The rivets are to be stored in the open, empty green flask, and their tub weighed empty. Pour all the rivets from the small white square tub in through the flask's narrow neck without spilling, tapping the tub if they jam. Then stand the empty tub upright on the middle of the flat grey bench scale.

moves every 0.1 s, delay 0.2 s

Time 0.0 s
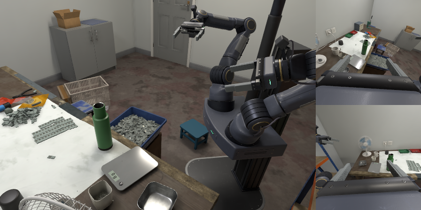C533 R535568514456524413411505546110e635570583 L557569403416537539537487592110e669572418

hold
L494496500499500501500
L485491499499499503500
R499500500 L472484498498498505500
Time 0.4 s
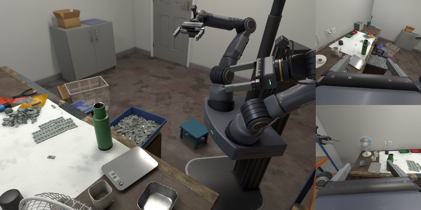C533 R535568514456524413411505546110e635570583 L557569403416537539537488592110e669572418

L460476497497497508500
L451473496496496510500
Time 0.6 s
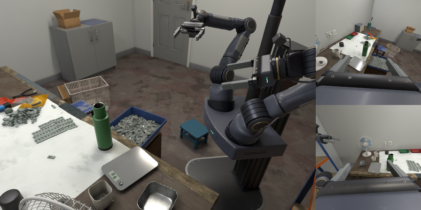C533 R535568514456524413411504546110e636570583 L553567402414535538537490592110e668571417

L446472496497495510500
L442474495497494510500e466481482
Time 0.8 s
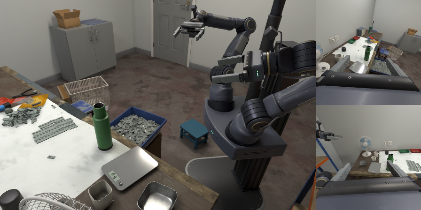C533 R535568514456524413411505546110e635570583 L543561402412531535535494593110e663567415

L441476495498494510500
L440480493499493510500
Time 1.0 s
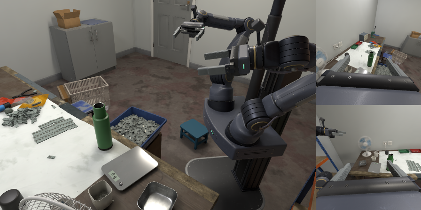C533 R535568514456524413411505546110e635570583 L531555401408525531532499595110e656563412

L438484492499492510500
L440490490500491508500
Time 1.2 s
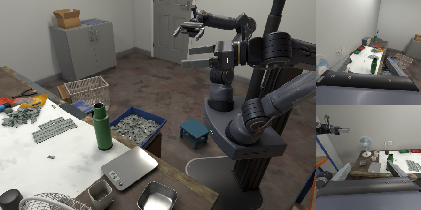C533 R535568514456524413411504546110e635570583 L518550400406519527528502596110e648559408

L439496488501489507500
L440503486502488506500
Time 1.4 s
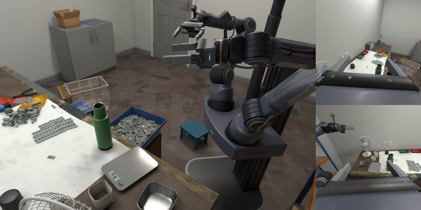C533 R535568514456524413411505546110e635570583 L505547399403513521522504597110e639555406

L441510484503488504500
L442518482504487502500
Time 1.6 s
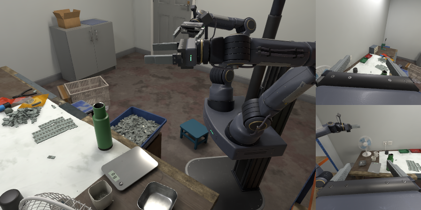C533 R535568514456524413411505546110e635570583 L492547396401508514514504599110e628552405

L447524481505486501500
L457527482505487499500
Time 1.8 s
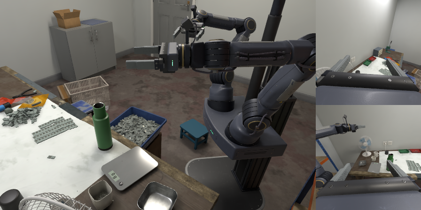C533 R535568514456524413411505546110e635570583 L479550393400506505505502600110e617549406

L467529483504489497500
L473528485504490497500e467503506
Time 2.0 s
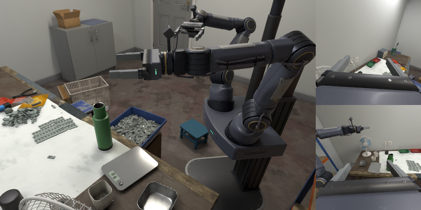C533 R535568515456524413411505546110e635570583 L467556389400506495495498600110e605548408

L474532485504490496500e463503516
L473540485505489494500e456504527
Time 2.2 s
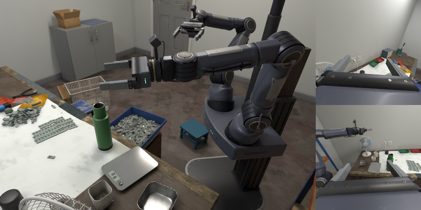C533 R535568514456524413411505546110e635570583 L461562386401509488488495599110e597548409

L473546484506488493500e453507529
L477551484506488491500
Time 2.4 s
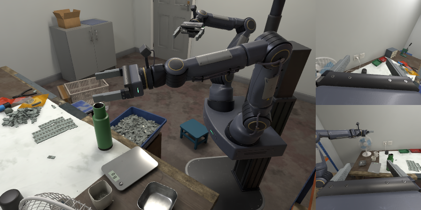C533 R535568514456524413411505546110e635570583 L455570383403513481480493598110e589549412

L482556485506488490500
L486560486507488488500
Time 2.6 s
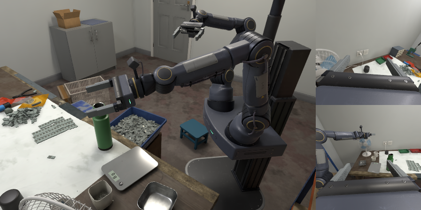C533 R535568515456524413411505546110e635570583 L449581380406520474471490595110e579551418

L490563490507488487500
L496563491507489487500e472519498
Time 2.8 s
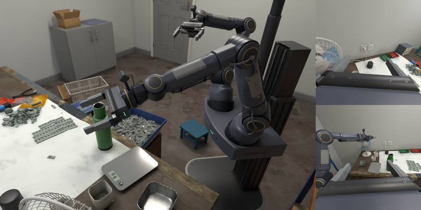C533 R535568515456524413411505546110e635570583 L445594377410529466462489592110e570554421

L499563496507491486500e474519496
L503563498507492484500
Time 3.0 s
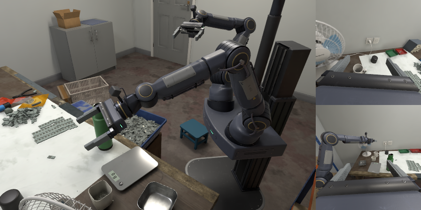C533 R535568514456524413411505546110e635570583 L443608374417540461453488587110e563558420

L506564501507492484500
L510564503508493484500
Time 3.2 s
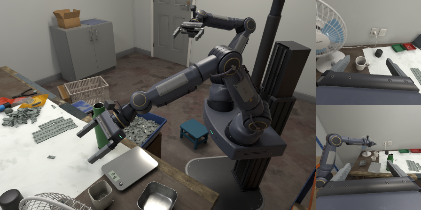C533 R535568515456524413411505546110e635570583 L442622374425551458446489583110e558562420

L513561506508494483500
L516558508508494483500
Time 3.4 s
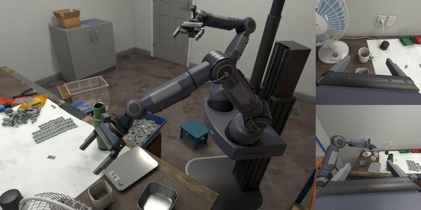C533 R535568515456524413411505546110e635570583 L444636374434562457440492580110e553566418

L515549510507495486500e484519497
L513536508506497489500e488515497
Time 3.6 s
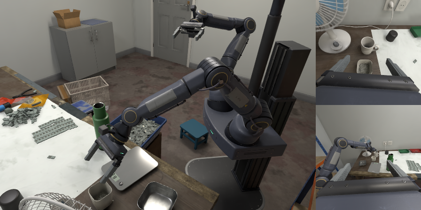C533 R535568514456524413411505546110e635570583 L447650375445572458435496576110e549571415

L509522506504499493500
L505509503502499497500
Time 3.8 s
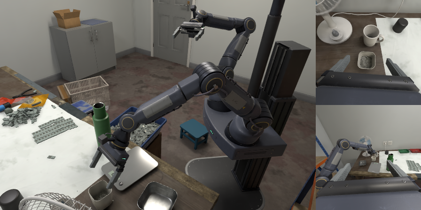C533 R535568514456524413411505546110e635570583 L450660377454579460433498574110e545575415

L502502501
hold
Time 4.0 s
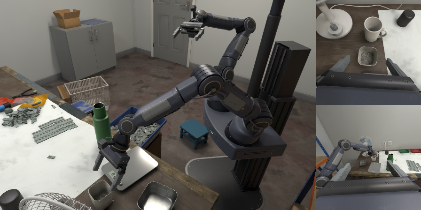C533 R535568514456524413411505546110e635570583 L451664378458582461432500573110e544577414

hold
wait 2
L501498500
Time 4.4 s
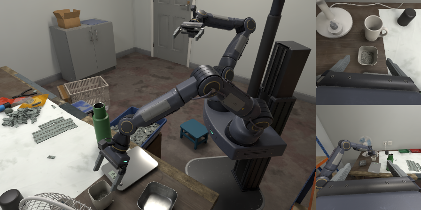C533 R535568515456524413411505546110e635570583 L451664378458582461432500573110e543578414

hold
hold
L501499500
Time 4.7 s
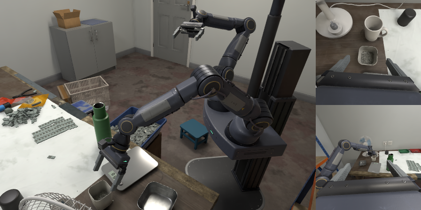C533 R535568515456524413411505546110e635570583 L451664378458582461432500573110e544578414

hold
L501499499
L499507497
L496516495
L492526493
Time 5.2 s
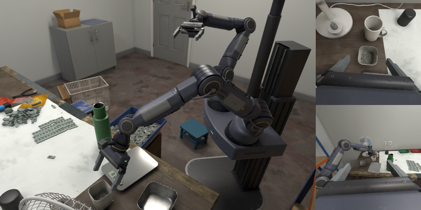C533 R535568515456524413411505546110e635570583 L451664378458582461432500573110e544578414

L490531491500501500494e487526489
L491534490e486529489
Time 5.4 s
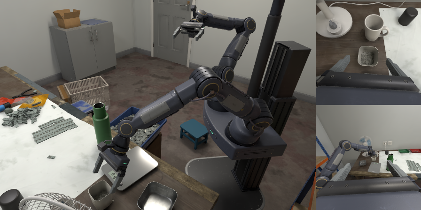C533 R535568515456524413411505546110e635570583 L451667377458582461432500573110e542580413

L492533490e487529493
L493527493500500500494e489525496
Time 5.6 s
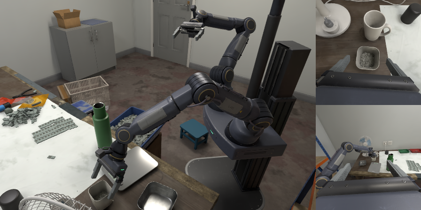C533 R535568515456524413411505546110e635570583 L448674376458582462432500573110e539586411

L495520494e492520497
L497510497500500501497e496511498
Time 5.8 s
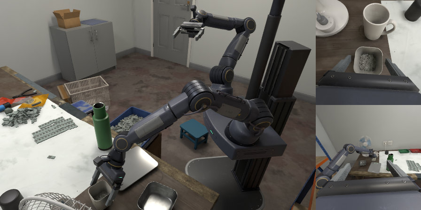C533 R535568514456524413411505546110e635570583 L446681373458583462432500574104e536592410

hold
L501499500
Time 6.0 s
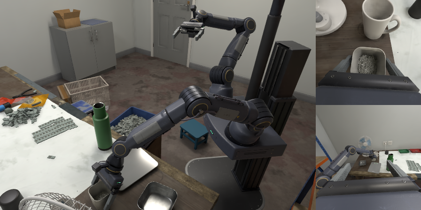C533 R535568514456524413411505546110e636570583 L445686372459583462432500573099e534596409

L501499500500500500494
hold
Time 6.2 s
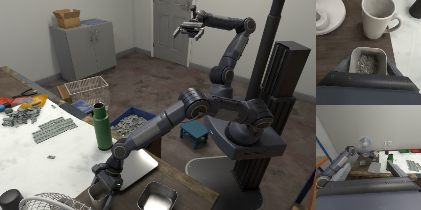C533 R535568514456524413411505546110e636570583 L444687372458582462432500574096e534597409

L501499500500500500494
hold
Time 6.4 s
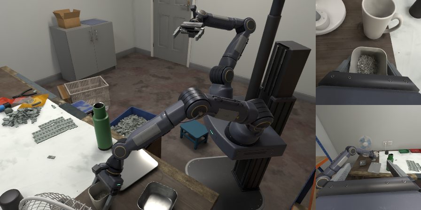C533 R535568515456524413411505546110e636570583 L444687372458582462432500574090e534597409

L501499500500500500494
hold
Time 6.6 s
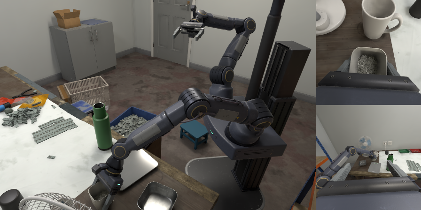C533 R535568514456524413411505546110e635570583 L444687372458582462432500574084e534597409

L500499500500500500494
hold
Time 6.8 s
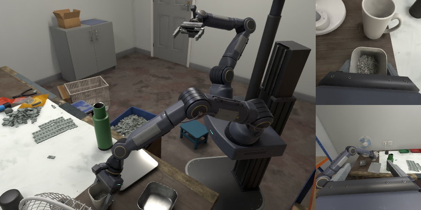C533 R535568514456524413411505546110e635570583 L444687372458582462432500574078e534597409

L501499500500500500494
hold
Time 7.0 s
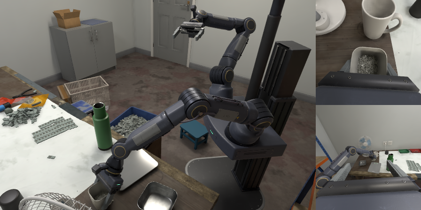C533 R535568514456524413411505546110e635570583 L444687372458582462432500574074e534597409

hold
hold
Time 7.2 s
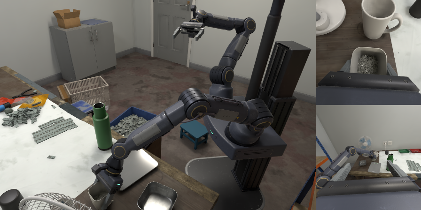C533 R535568514456524413411505546110e635570583 L444687372458582462432500574074e534597409

L501489500
L501477501500500500504
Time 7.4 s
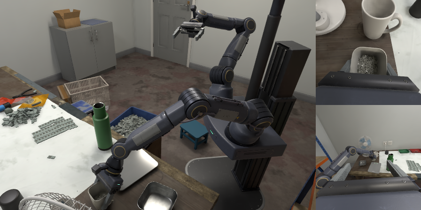C533 R535568514456524413411505546110e635570583 L444687372458582462432500574073e534597409

L499462503500501501500
L499452506500504500500
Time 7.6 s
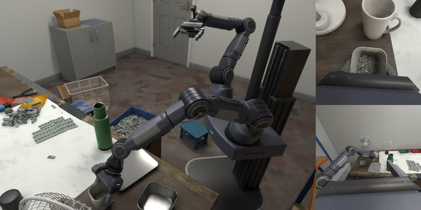C533 R535569514456524413411505546110e635570583 L445686372459583462432500574073e534596409

L498444511500510500500
L497444516500517500500
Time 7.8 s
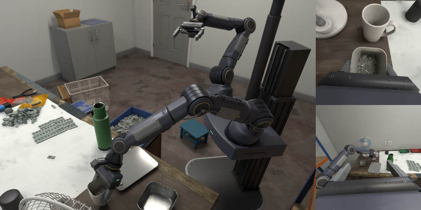C533 R535568514456524413411505546110e636570583 L444679372458582462433500574073e536592408

L496447518500522500500
L496455519500524500500
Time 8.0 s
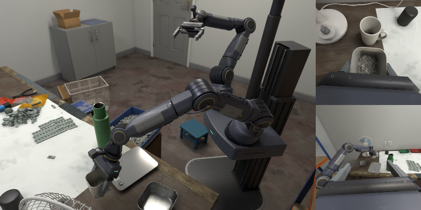C533 R535568514456524413411505546110e636570583 L444667375456583465438500578073e540586407

L496460520500525500500
L498466520499525499500
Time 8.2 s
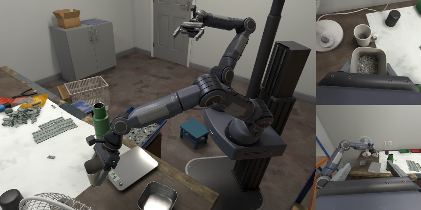C533 R535568515456524413411505546110e635570583 L443656379451583472451500587073e545581404

L499471520498525497500e506503485
L499475520497525495500e500510487
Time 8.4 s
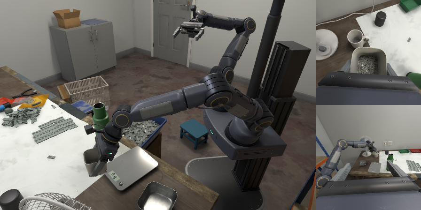C533 R535568514456524413411505546110e635570583 L442647383447583482468500595073e549579400

L499478518495524495500
L500480518493524495500
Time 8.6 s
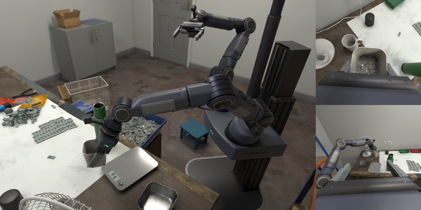C533 R535568514456524413411505546110e635570583 L442641387446584491486502599073e551579397

L501481519492524494500
L500483518491523494500
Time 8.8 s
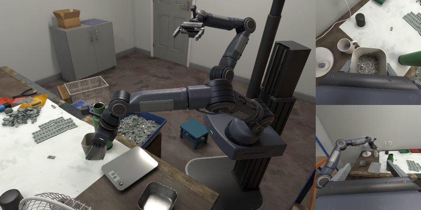C533 R535568514456524413411505546110e635570583 L441636391448586497505506600073e550581395

L499483518490522495500
L500485517489522496500
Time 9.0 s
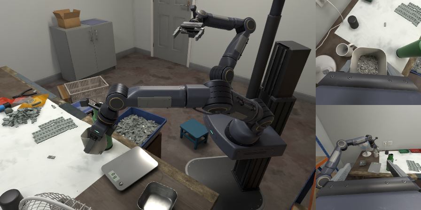C533 R535568514456524413411505546110e635570583 L441632395452588501523511597073e548583397

L500485518488522497500
L499487517488522497500
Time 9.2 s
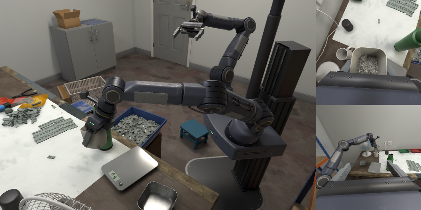C533 R535568514456524413411505546110e636570583 L441629399456590502539517591073e545584400

L498487517487522498500
L498489518486521499500
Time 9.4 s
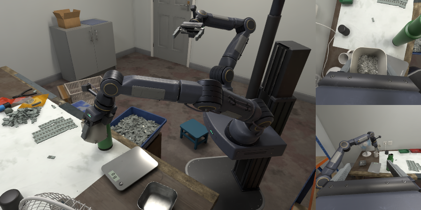C533 R535568514456524413411505546110e636570583 L441626403458591502554523581073e543585404

L498489518486521501500
L497489518487521502500
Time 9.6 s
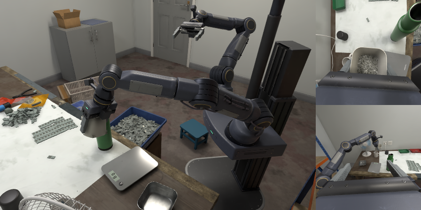C533 R535568514456524413411505546110e636570583 L440624406460592500567529568073e540586408

L496490517487520503500
L495490519486520504500
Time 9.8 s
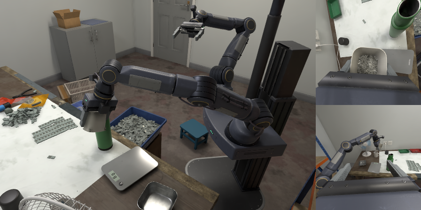C533 R535568515456524413411505546110e636570583 L439622411459591496577536553073e540584410

L494491520486520505500
L493491521486520506500
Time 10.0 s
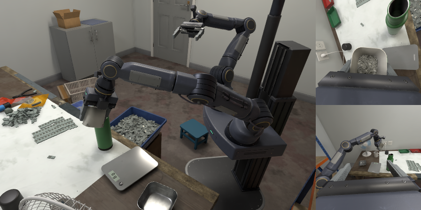C533 R535568515456524413411505546110e636570583 L438620414457590494583542537073e540583412

L491493522487520507500
L489493524488520508500
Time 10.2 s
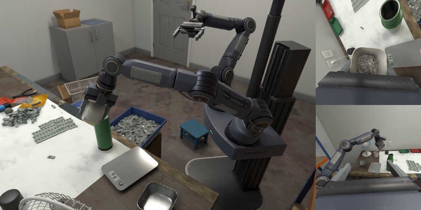C533 R535568515456524413411505546110e636570583 L437618419452588491585548519073e541581413

L486494528488520509500
L482495532489520510500e498499510
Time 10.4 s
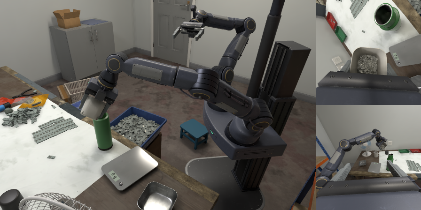C533 R535568515456524413411505546110e636570583 L435617424447584490584554501073e542580414

L477498534491517510500
L472500534492514509500
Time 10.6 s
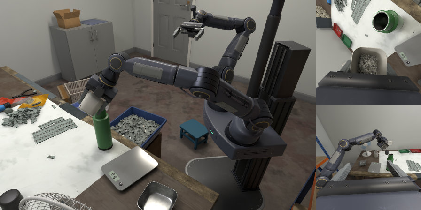C533 R535568515456524413411505546110e636570583 L431616429440579492579558483073e542579415

L475501527495508506500
L482501517498503503500
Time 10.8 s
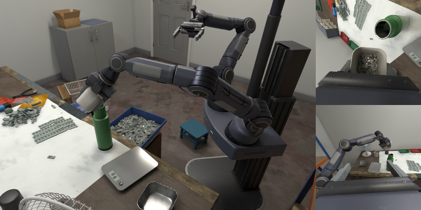C533 R535568515456524413411505546110e635570583 L427615437433574495572562468073e541580418

L492499507
L499498501
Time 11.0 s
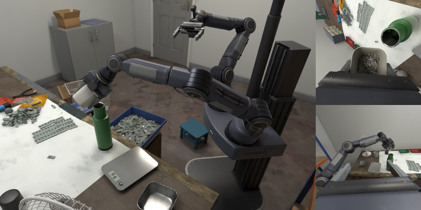C533 R535569515456524413411505546110e636570583 L421616443430571497566564461073e537584423

hold
hold
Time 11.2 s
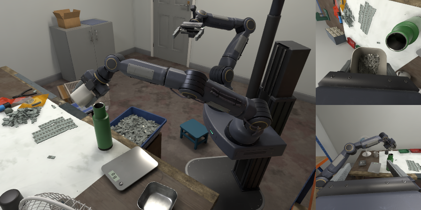C533 R535569515456524413411505546110e636570583 L418616446429570497566564460073e535587427

hold
hold
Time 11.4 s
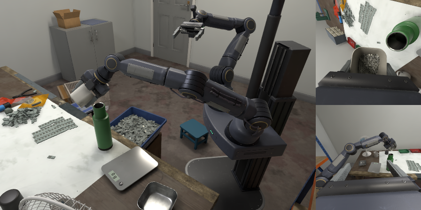C533 R535568515456524413411505546110e636570583 L418616445429570497566564460073e535587427

L502499500497500504500
L502499500494500508500
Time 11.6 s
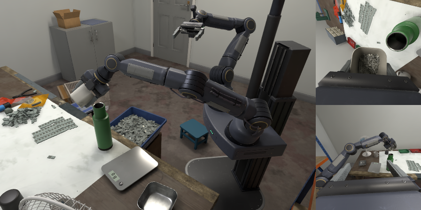C533 R535568515456524413411505546110e636570583 L418616445429570497566564460073e535587427

L504499500492500511500
L504499501491500513500
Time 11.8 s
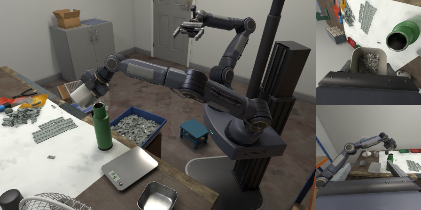C533 R535569515456524413411505546110e636570583 L418616446428569496564565459073e535586426

L505499502490500514500
L505499502490500513500
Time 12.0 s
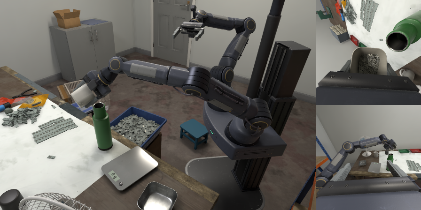C533 R535568515456524413411505546110e636570583 L419616446422562492559567455073e538582424

L505498502491500512500
L505497502491500512500
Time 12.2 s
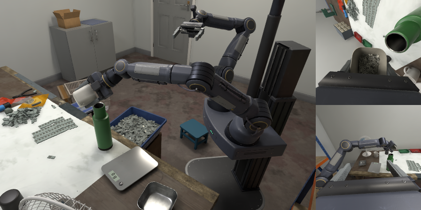C533 R535568515456524413411505546110e636570583 L419616446416553487551570450073e541578424

L505496502493500510500
L504496501495500507500
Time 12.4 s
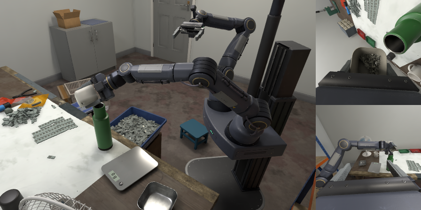C533 R535568515456524413411505546110e635570583 L420616447412544484545571445073e543574427

L503496501496500505500
L503497501497500504500e502497508
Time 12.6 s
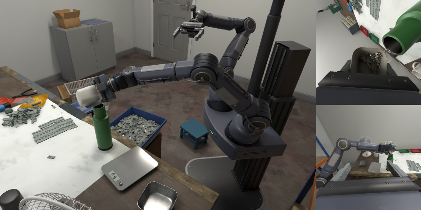C533 R535568515456524413411505546110e635570583 L421616447409536482539571441073e545572430

L503497500497500504500
L502497500497500504500
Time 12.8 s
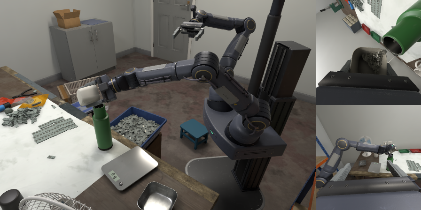C533 R535568515456524413411505546110e635570583 L421616448407532481537570439073e545572431

L502498500497500504500
L503498500497500504500
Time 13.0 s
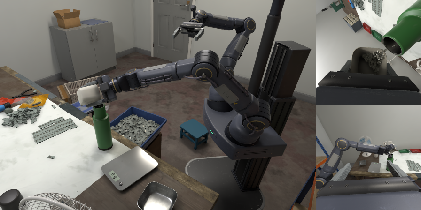C533 R535568515456524413411505546110e635570583 L422615448406529481535570437073e546571433

L503497500497500504500
L503497501497500504500
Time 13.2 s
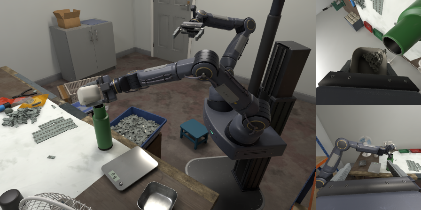C533 R535568515456524413411505546110e635570583 L422615448406526480533570436073e546571433

L503498501497500504500
L502498501498500504500
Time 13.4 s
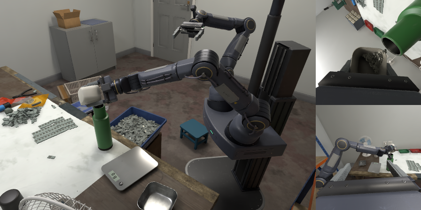C533 R535568515456524413411505546110e635570583 L422615448405523480531569434073e546571433

L502497500498499504500
L503497500497500504500
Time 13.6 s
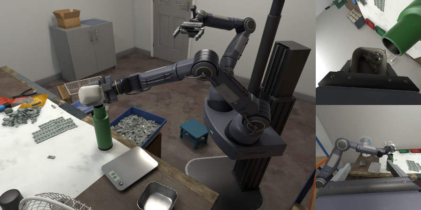C533 R535568515456524413411505546110e635570583 L423615449404520479529568433073e545571434

L503497501497500504500
L503497501497500504500
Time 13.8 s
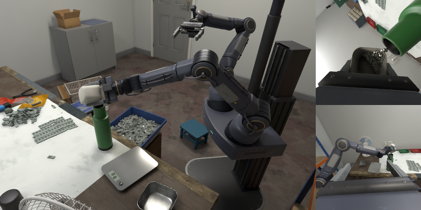C533 R535568515456524413411505546110e635570583 L423614449404517478527568432073e545571434

L503497501497500504500
L503497501497500504500
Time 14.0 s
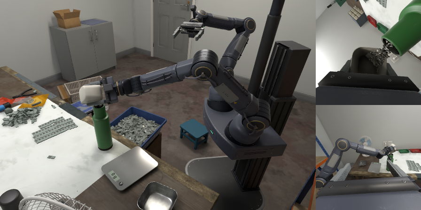C533 R535568515456524413411505546110e635570583 L423614449403513478525567430073e545571434

L503498501498500504500
L503498501498500504500
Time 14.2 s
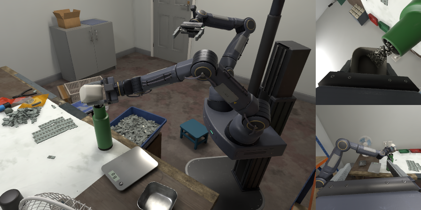C533 R535568515456524413411505546110e635570583 L424613449403510478523566429073e545572435

L502498500497500504500
L502498500497500504500
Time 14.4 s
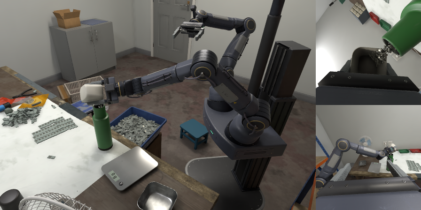C533 R535568515456524413411505546110e635570583 L424613450403507478521566428073e545572435

L503498500497500503500
L503498500497500503500
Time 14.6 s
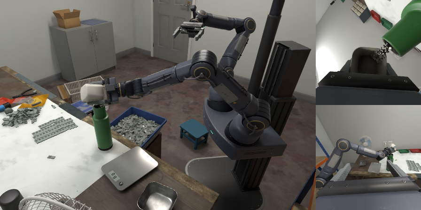C533 R535568515456524413411505546110e635570583 L424613450403503478519565426073e544572435

L503498500497500504500
L503498501497500504500
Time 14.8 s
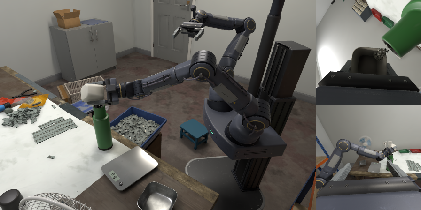C533 R535569515456524413411505546110e635570583 L425613450402500478517564425073e544573436

L503498501497500504500
L503498501498500504500
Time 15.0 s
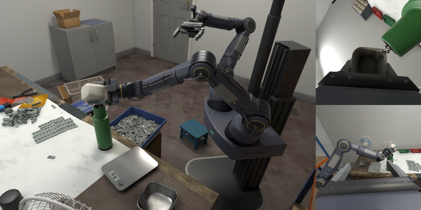C533 R535568515456524413411505546110e635570583 L425612450403497478516563424073e544573436

L503498501498500504500
L503498501497500504500
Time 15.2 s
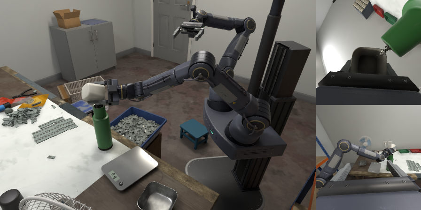C533 R535568515456524413411505546110e635570583 L426612451403494478514561422073e543574436

L503498501497500504500
L503498500498500503500
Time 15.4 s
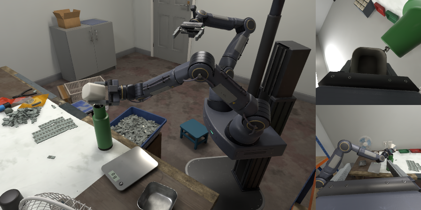C533 R535568515456524413411505546110e635570583 L426612451403491478512560421073e543574437

L502499500499500502500
hold
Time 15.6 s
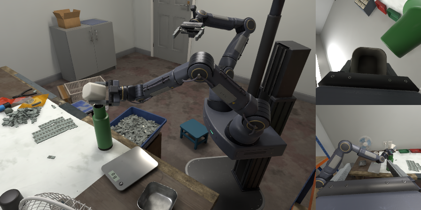C533 R535568515456524413411505546110e635570583 L426611451403487478510559420073e542575437

hold
hold
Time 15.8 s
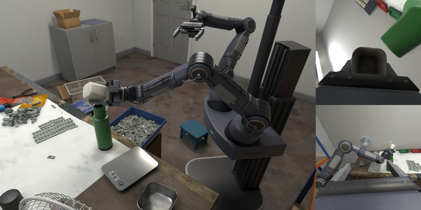C533 R535568515456524413411505546110e635570583 L427611451403486478509558419073e542575438

hold
hold
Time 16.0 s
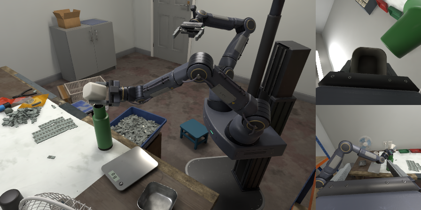C533 R535568515456524413411505546110e635570583 L427611451403485478509558419073e542575438

hold
L502499499
hold
L501499499
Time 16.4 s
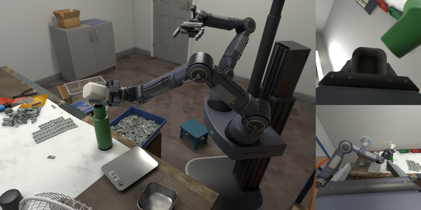C533 R535568515456524413411505546110e635570583 L427611451403486478509558419073e542575438

hold
L502499498
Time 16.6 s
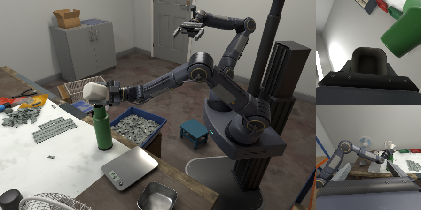C533 R535568515456524413411505546110e635570583 L427611451403486478509558419073e542575438

L507494496501498498500
L513489492503496496500
L519489488508492491500
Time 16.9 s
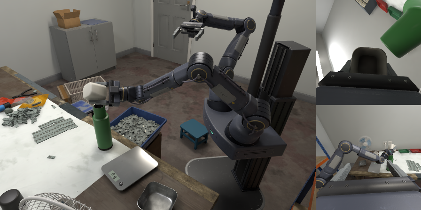C533 R535568515456524413411505546110e635570583 L427612451403486478509558419073e542575437

L522493485512488487500
L522498484515485485500
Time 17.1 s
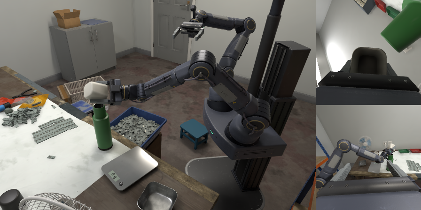C533 R535569515456524413411505546110e635570583 L429609450404489475513559421073e545572437

L522502484517484484500
L520505485518483485500
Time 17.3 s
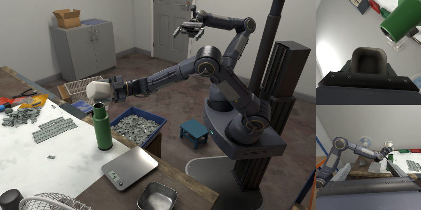C533 R535568515456524413411505546110e635570583 L434608447406500467525564428073e549567436

L520507486519483486500
L520509487521483487500
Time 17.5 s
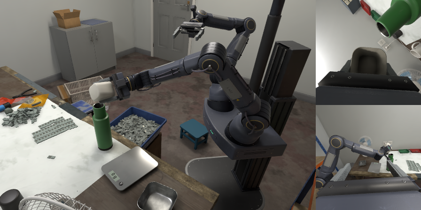C533 R535569515456524413411505546110e635570583 L438608443411516457541568440073e552564435

L519510488521484489500
L518511488522483490500
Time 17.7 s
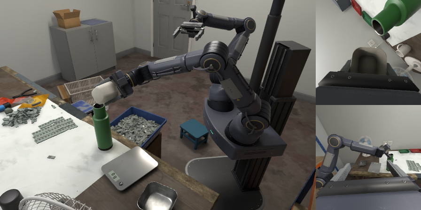C533 R535569515456524413411505546110e635570583 L442610440420531450555570456073e553564434

L518511489522483491500
L517511490522484493500
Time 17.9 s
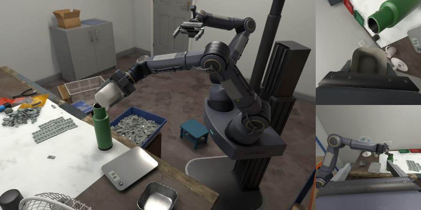C533 R535569515456524413411505546110e635570583 L446612438429546447566571474073e553564432

L517512491522484495500
L516513491523483496500
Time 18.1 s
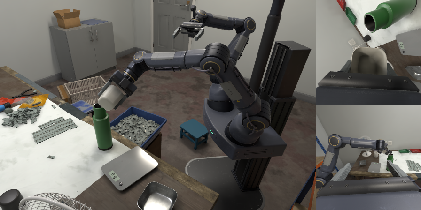C533 R535569515456524413411505546110e635570583 L449615436440560447573568494073e553564430

L515513491523483497500
L514514491523483498500
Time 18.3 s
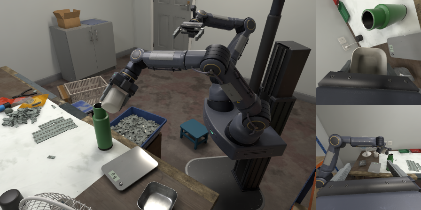C533 R535568515456524413411505546110e635570583 L453618434449571451575564514073e552565427

L513514492523484500500
L513515493523484502500
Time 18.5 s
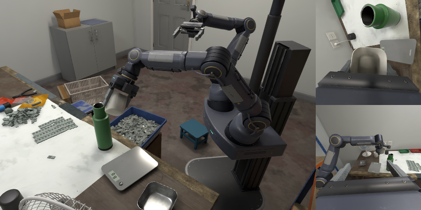C533 R535568515456524413411505546110e635570583 L456621432457580458573558535073e552565424

L512517493523483503500
L511518493522483504500
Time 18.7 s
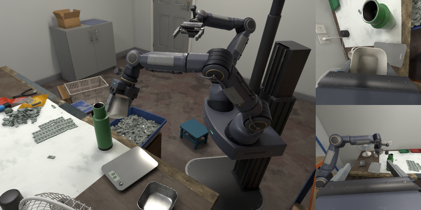C533 R535568515456524413411505546110e635570583 L459624430462586467568550553073e553565420

L510520492522483506500
L510521492521483508500
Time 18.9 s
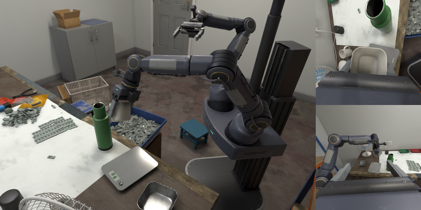C533 R535568515456524413411505546110e635570583 L461628429463590478560541569073e555565415

L510525492521482509500
L509529491519482510500
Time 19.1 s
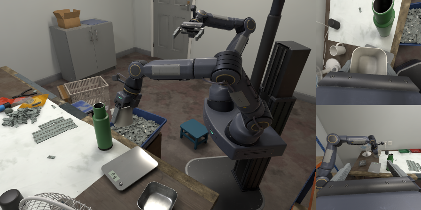C533 R535568515456524413411505546110e635570583 L463632427462592488548531582073e558564410

L508536489518482510500
L508544489515484509500
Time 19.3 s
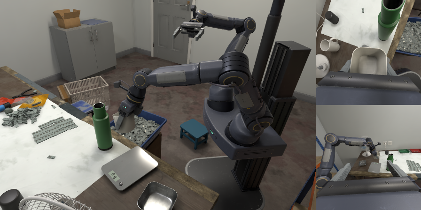C533 R535568515456524413411505546110e635570583 L465637426457590497535520592073e562563405

L508553488511486508500
L506556491505491505500e481507512
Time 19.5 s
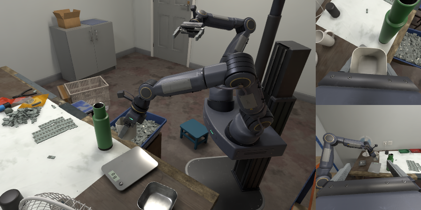C533 R535568515456524413411505546110e635570583 L466645423451587503521509597073e565563402

L504554494501495502500
L502546497
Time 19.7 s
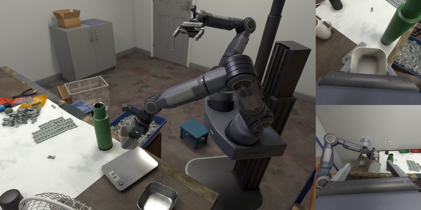C533 R535568514456524413411505546110e635570583 L468657420445584504509501600073e563565401

L502535499
L501523500
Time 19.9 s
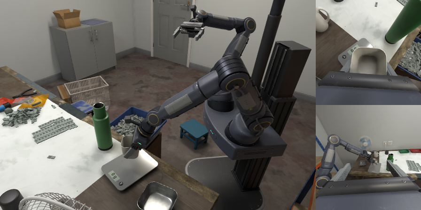C533 R535568514456524413411505546110e635570583 L469669419444583503505500600073e558567406

L501515500
L501509499
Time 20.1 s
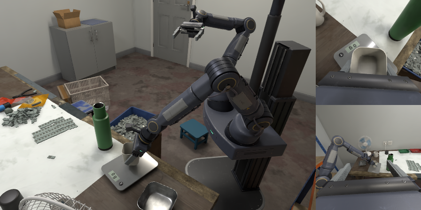C533 R535569514456524413411505546110e635570583 L469677419444583503505500600073e553569409

L501506499
L501503500
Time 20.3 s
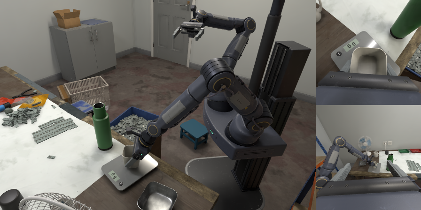C533 R535568515456524413411505546110e635570583 L469681419444583503505500600073e550571411

hold
hold
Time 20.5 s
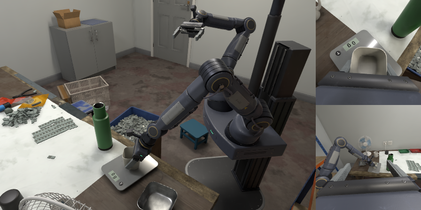C533 R535568515456524413411505546110e635570583 L469682419444583503505500600073e550572412

hold
hold
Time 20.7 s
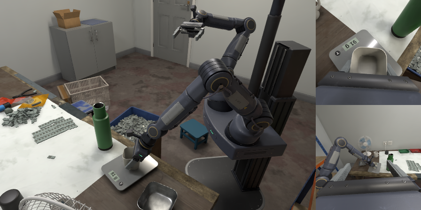C533 R535568515456524413411505546110e635570583 L469682419444583503505500600073e549572412

L501500500500500500529
hold
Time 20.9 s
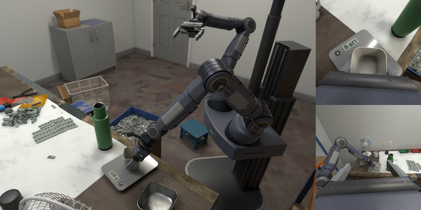C533 R535569515456524413411505546110e635570583 L469682419444583503505500600073e549572412

hold
hold
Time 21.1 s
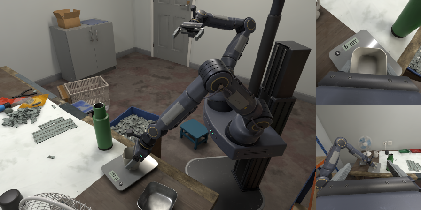C533 R535568515456524413411505546110e635570583 L469683419444583503505500600073e549572412

hold
L500498500
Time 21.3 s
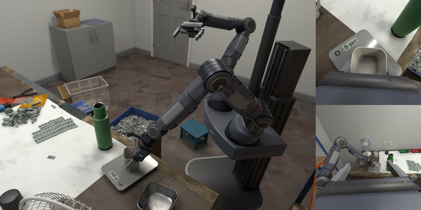C533 R535568515456524413411505546110e635570583 L469683419444583503505500600076e549572412

L501497500
L504491500
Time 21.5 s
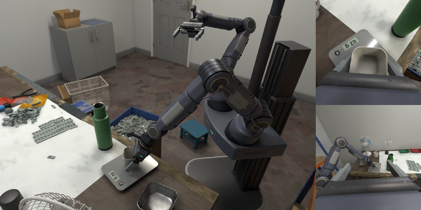C533 R535569515456524413411505546110e635570583 L469683419444583503505500600102e549572412

L507484500
L511474499
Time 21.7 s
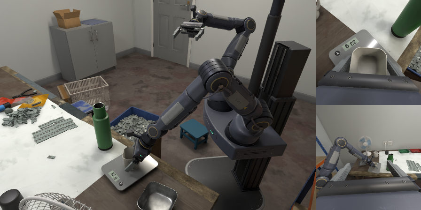C533 R535568515456524413411505546110e635570583 L469682419444583503505500600102e549572412

L513467499
L516462499
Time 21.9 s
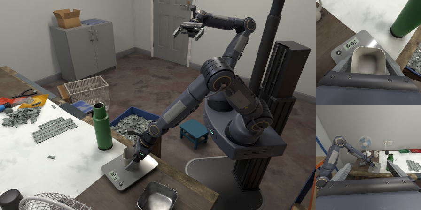C533 R535568515456524413411505546110e635570583 L470679419444583503505500600102e552569411

L516460499
L516461499
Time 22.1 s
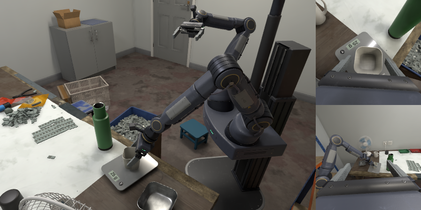C533 R535568515456524413411505546110e635570583 L473672419444583503505500600102e558566408

L515464500
L513469500
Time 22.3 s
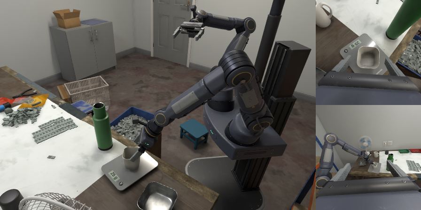C533 R535568515456524413411505546110e635570583 L476664418444582503505500600102e565561405

L509478500
L505489500
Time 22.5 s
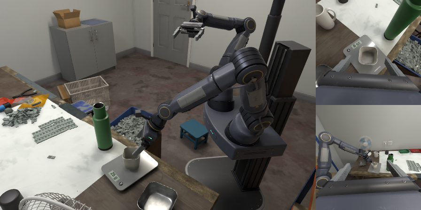C533 R535568514456524413411505546110e635570583 L479656418444583503505500600102e572558403

hold
hold
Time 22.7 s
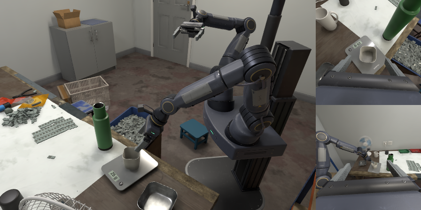C533 R535568515456524413411505546110e635570583 L482651418444583503505500600102e577557402

hold
hold
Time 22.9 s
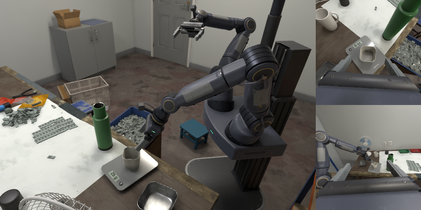C533 R535568515456524413411505546110e635570583 L482650418444583503505500600102e577557402

hold
hold
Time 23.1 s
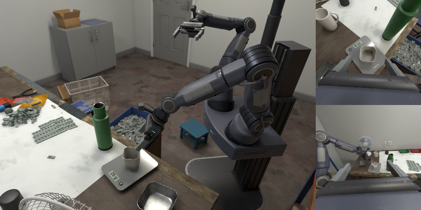C533 R535568515456524413411505546110e635570583 L482650418444583503505500600102e577557402

hold
hold
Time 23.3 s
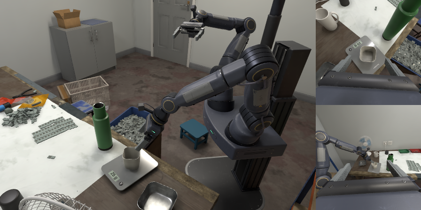C533 R535568515456524413411505546110e635570583 L482650418444583503505500600102e577557402

hold
hold
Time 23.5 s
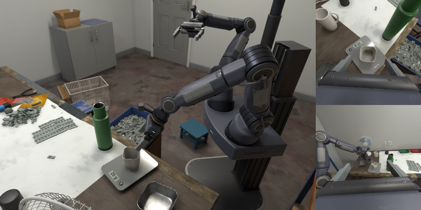C533 R535568515456524413411505546110e635570583 L482650418444583503505500600102e577557402

done
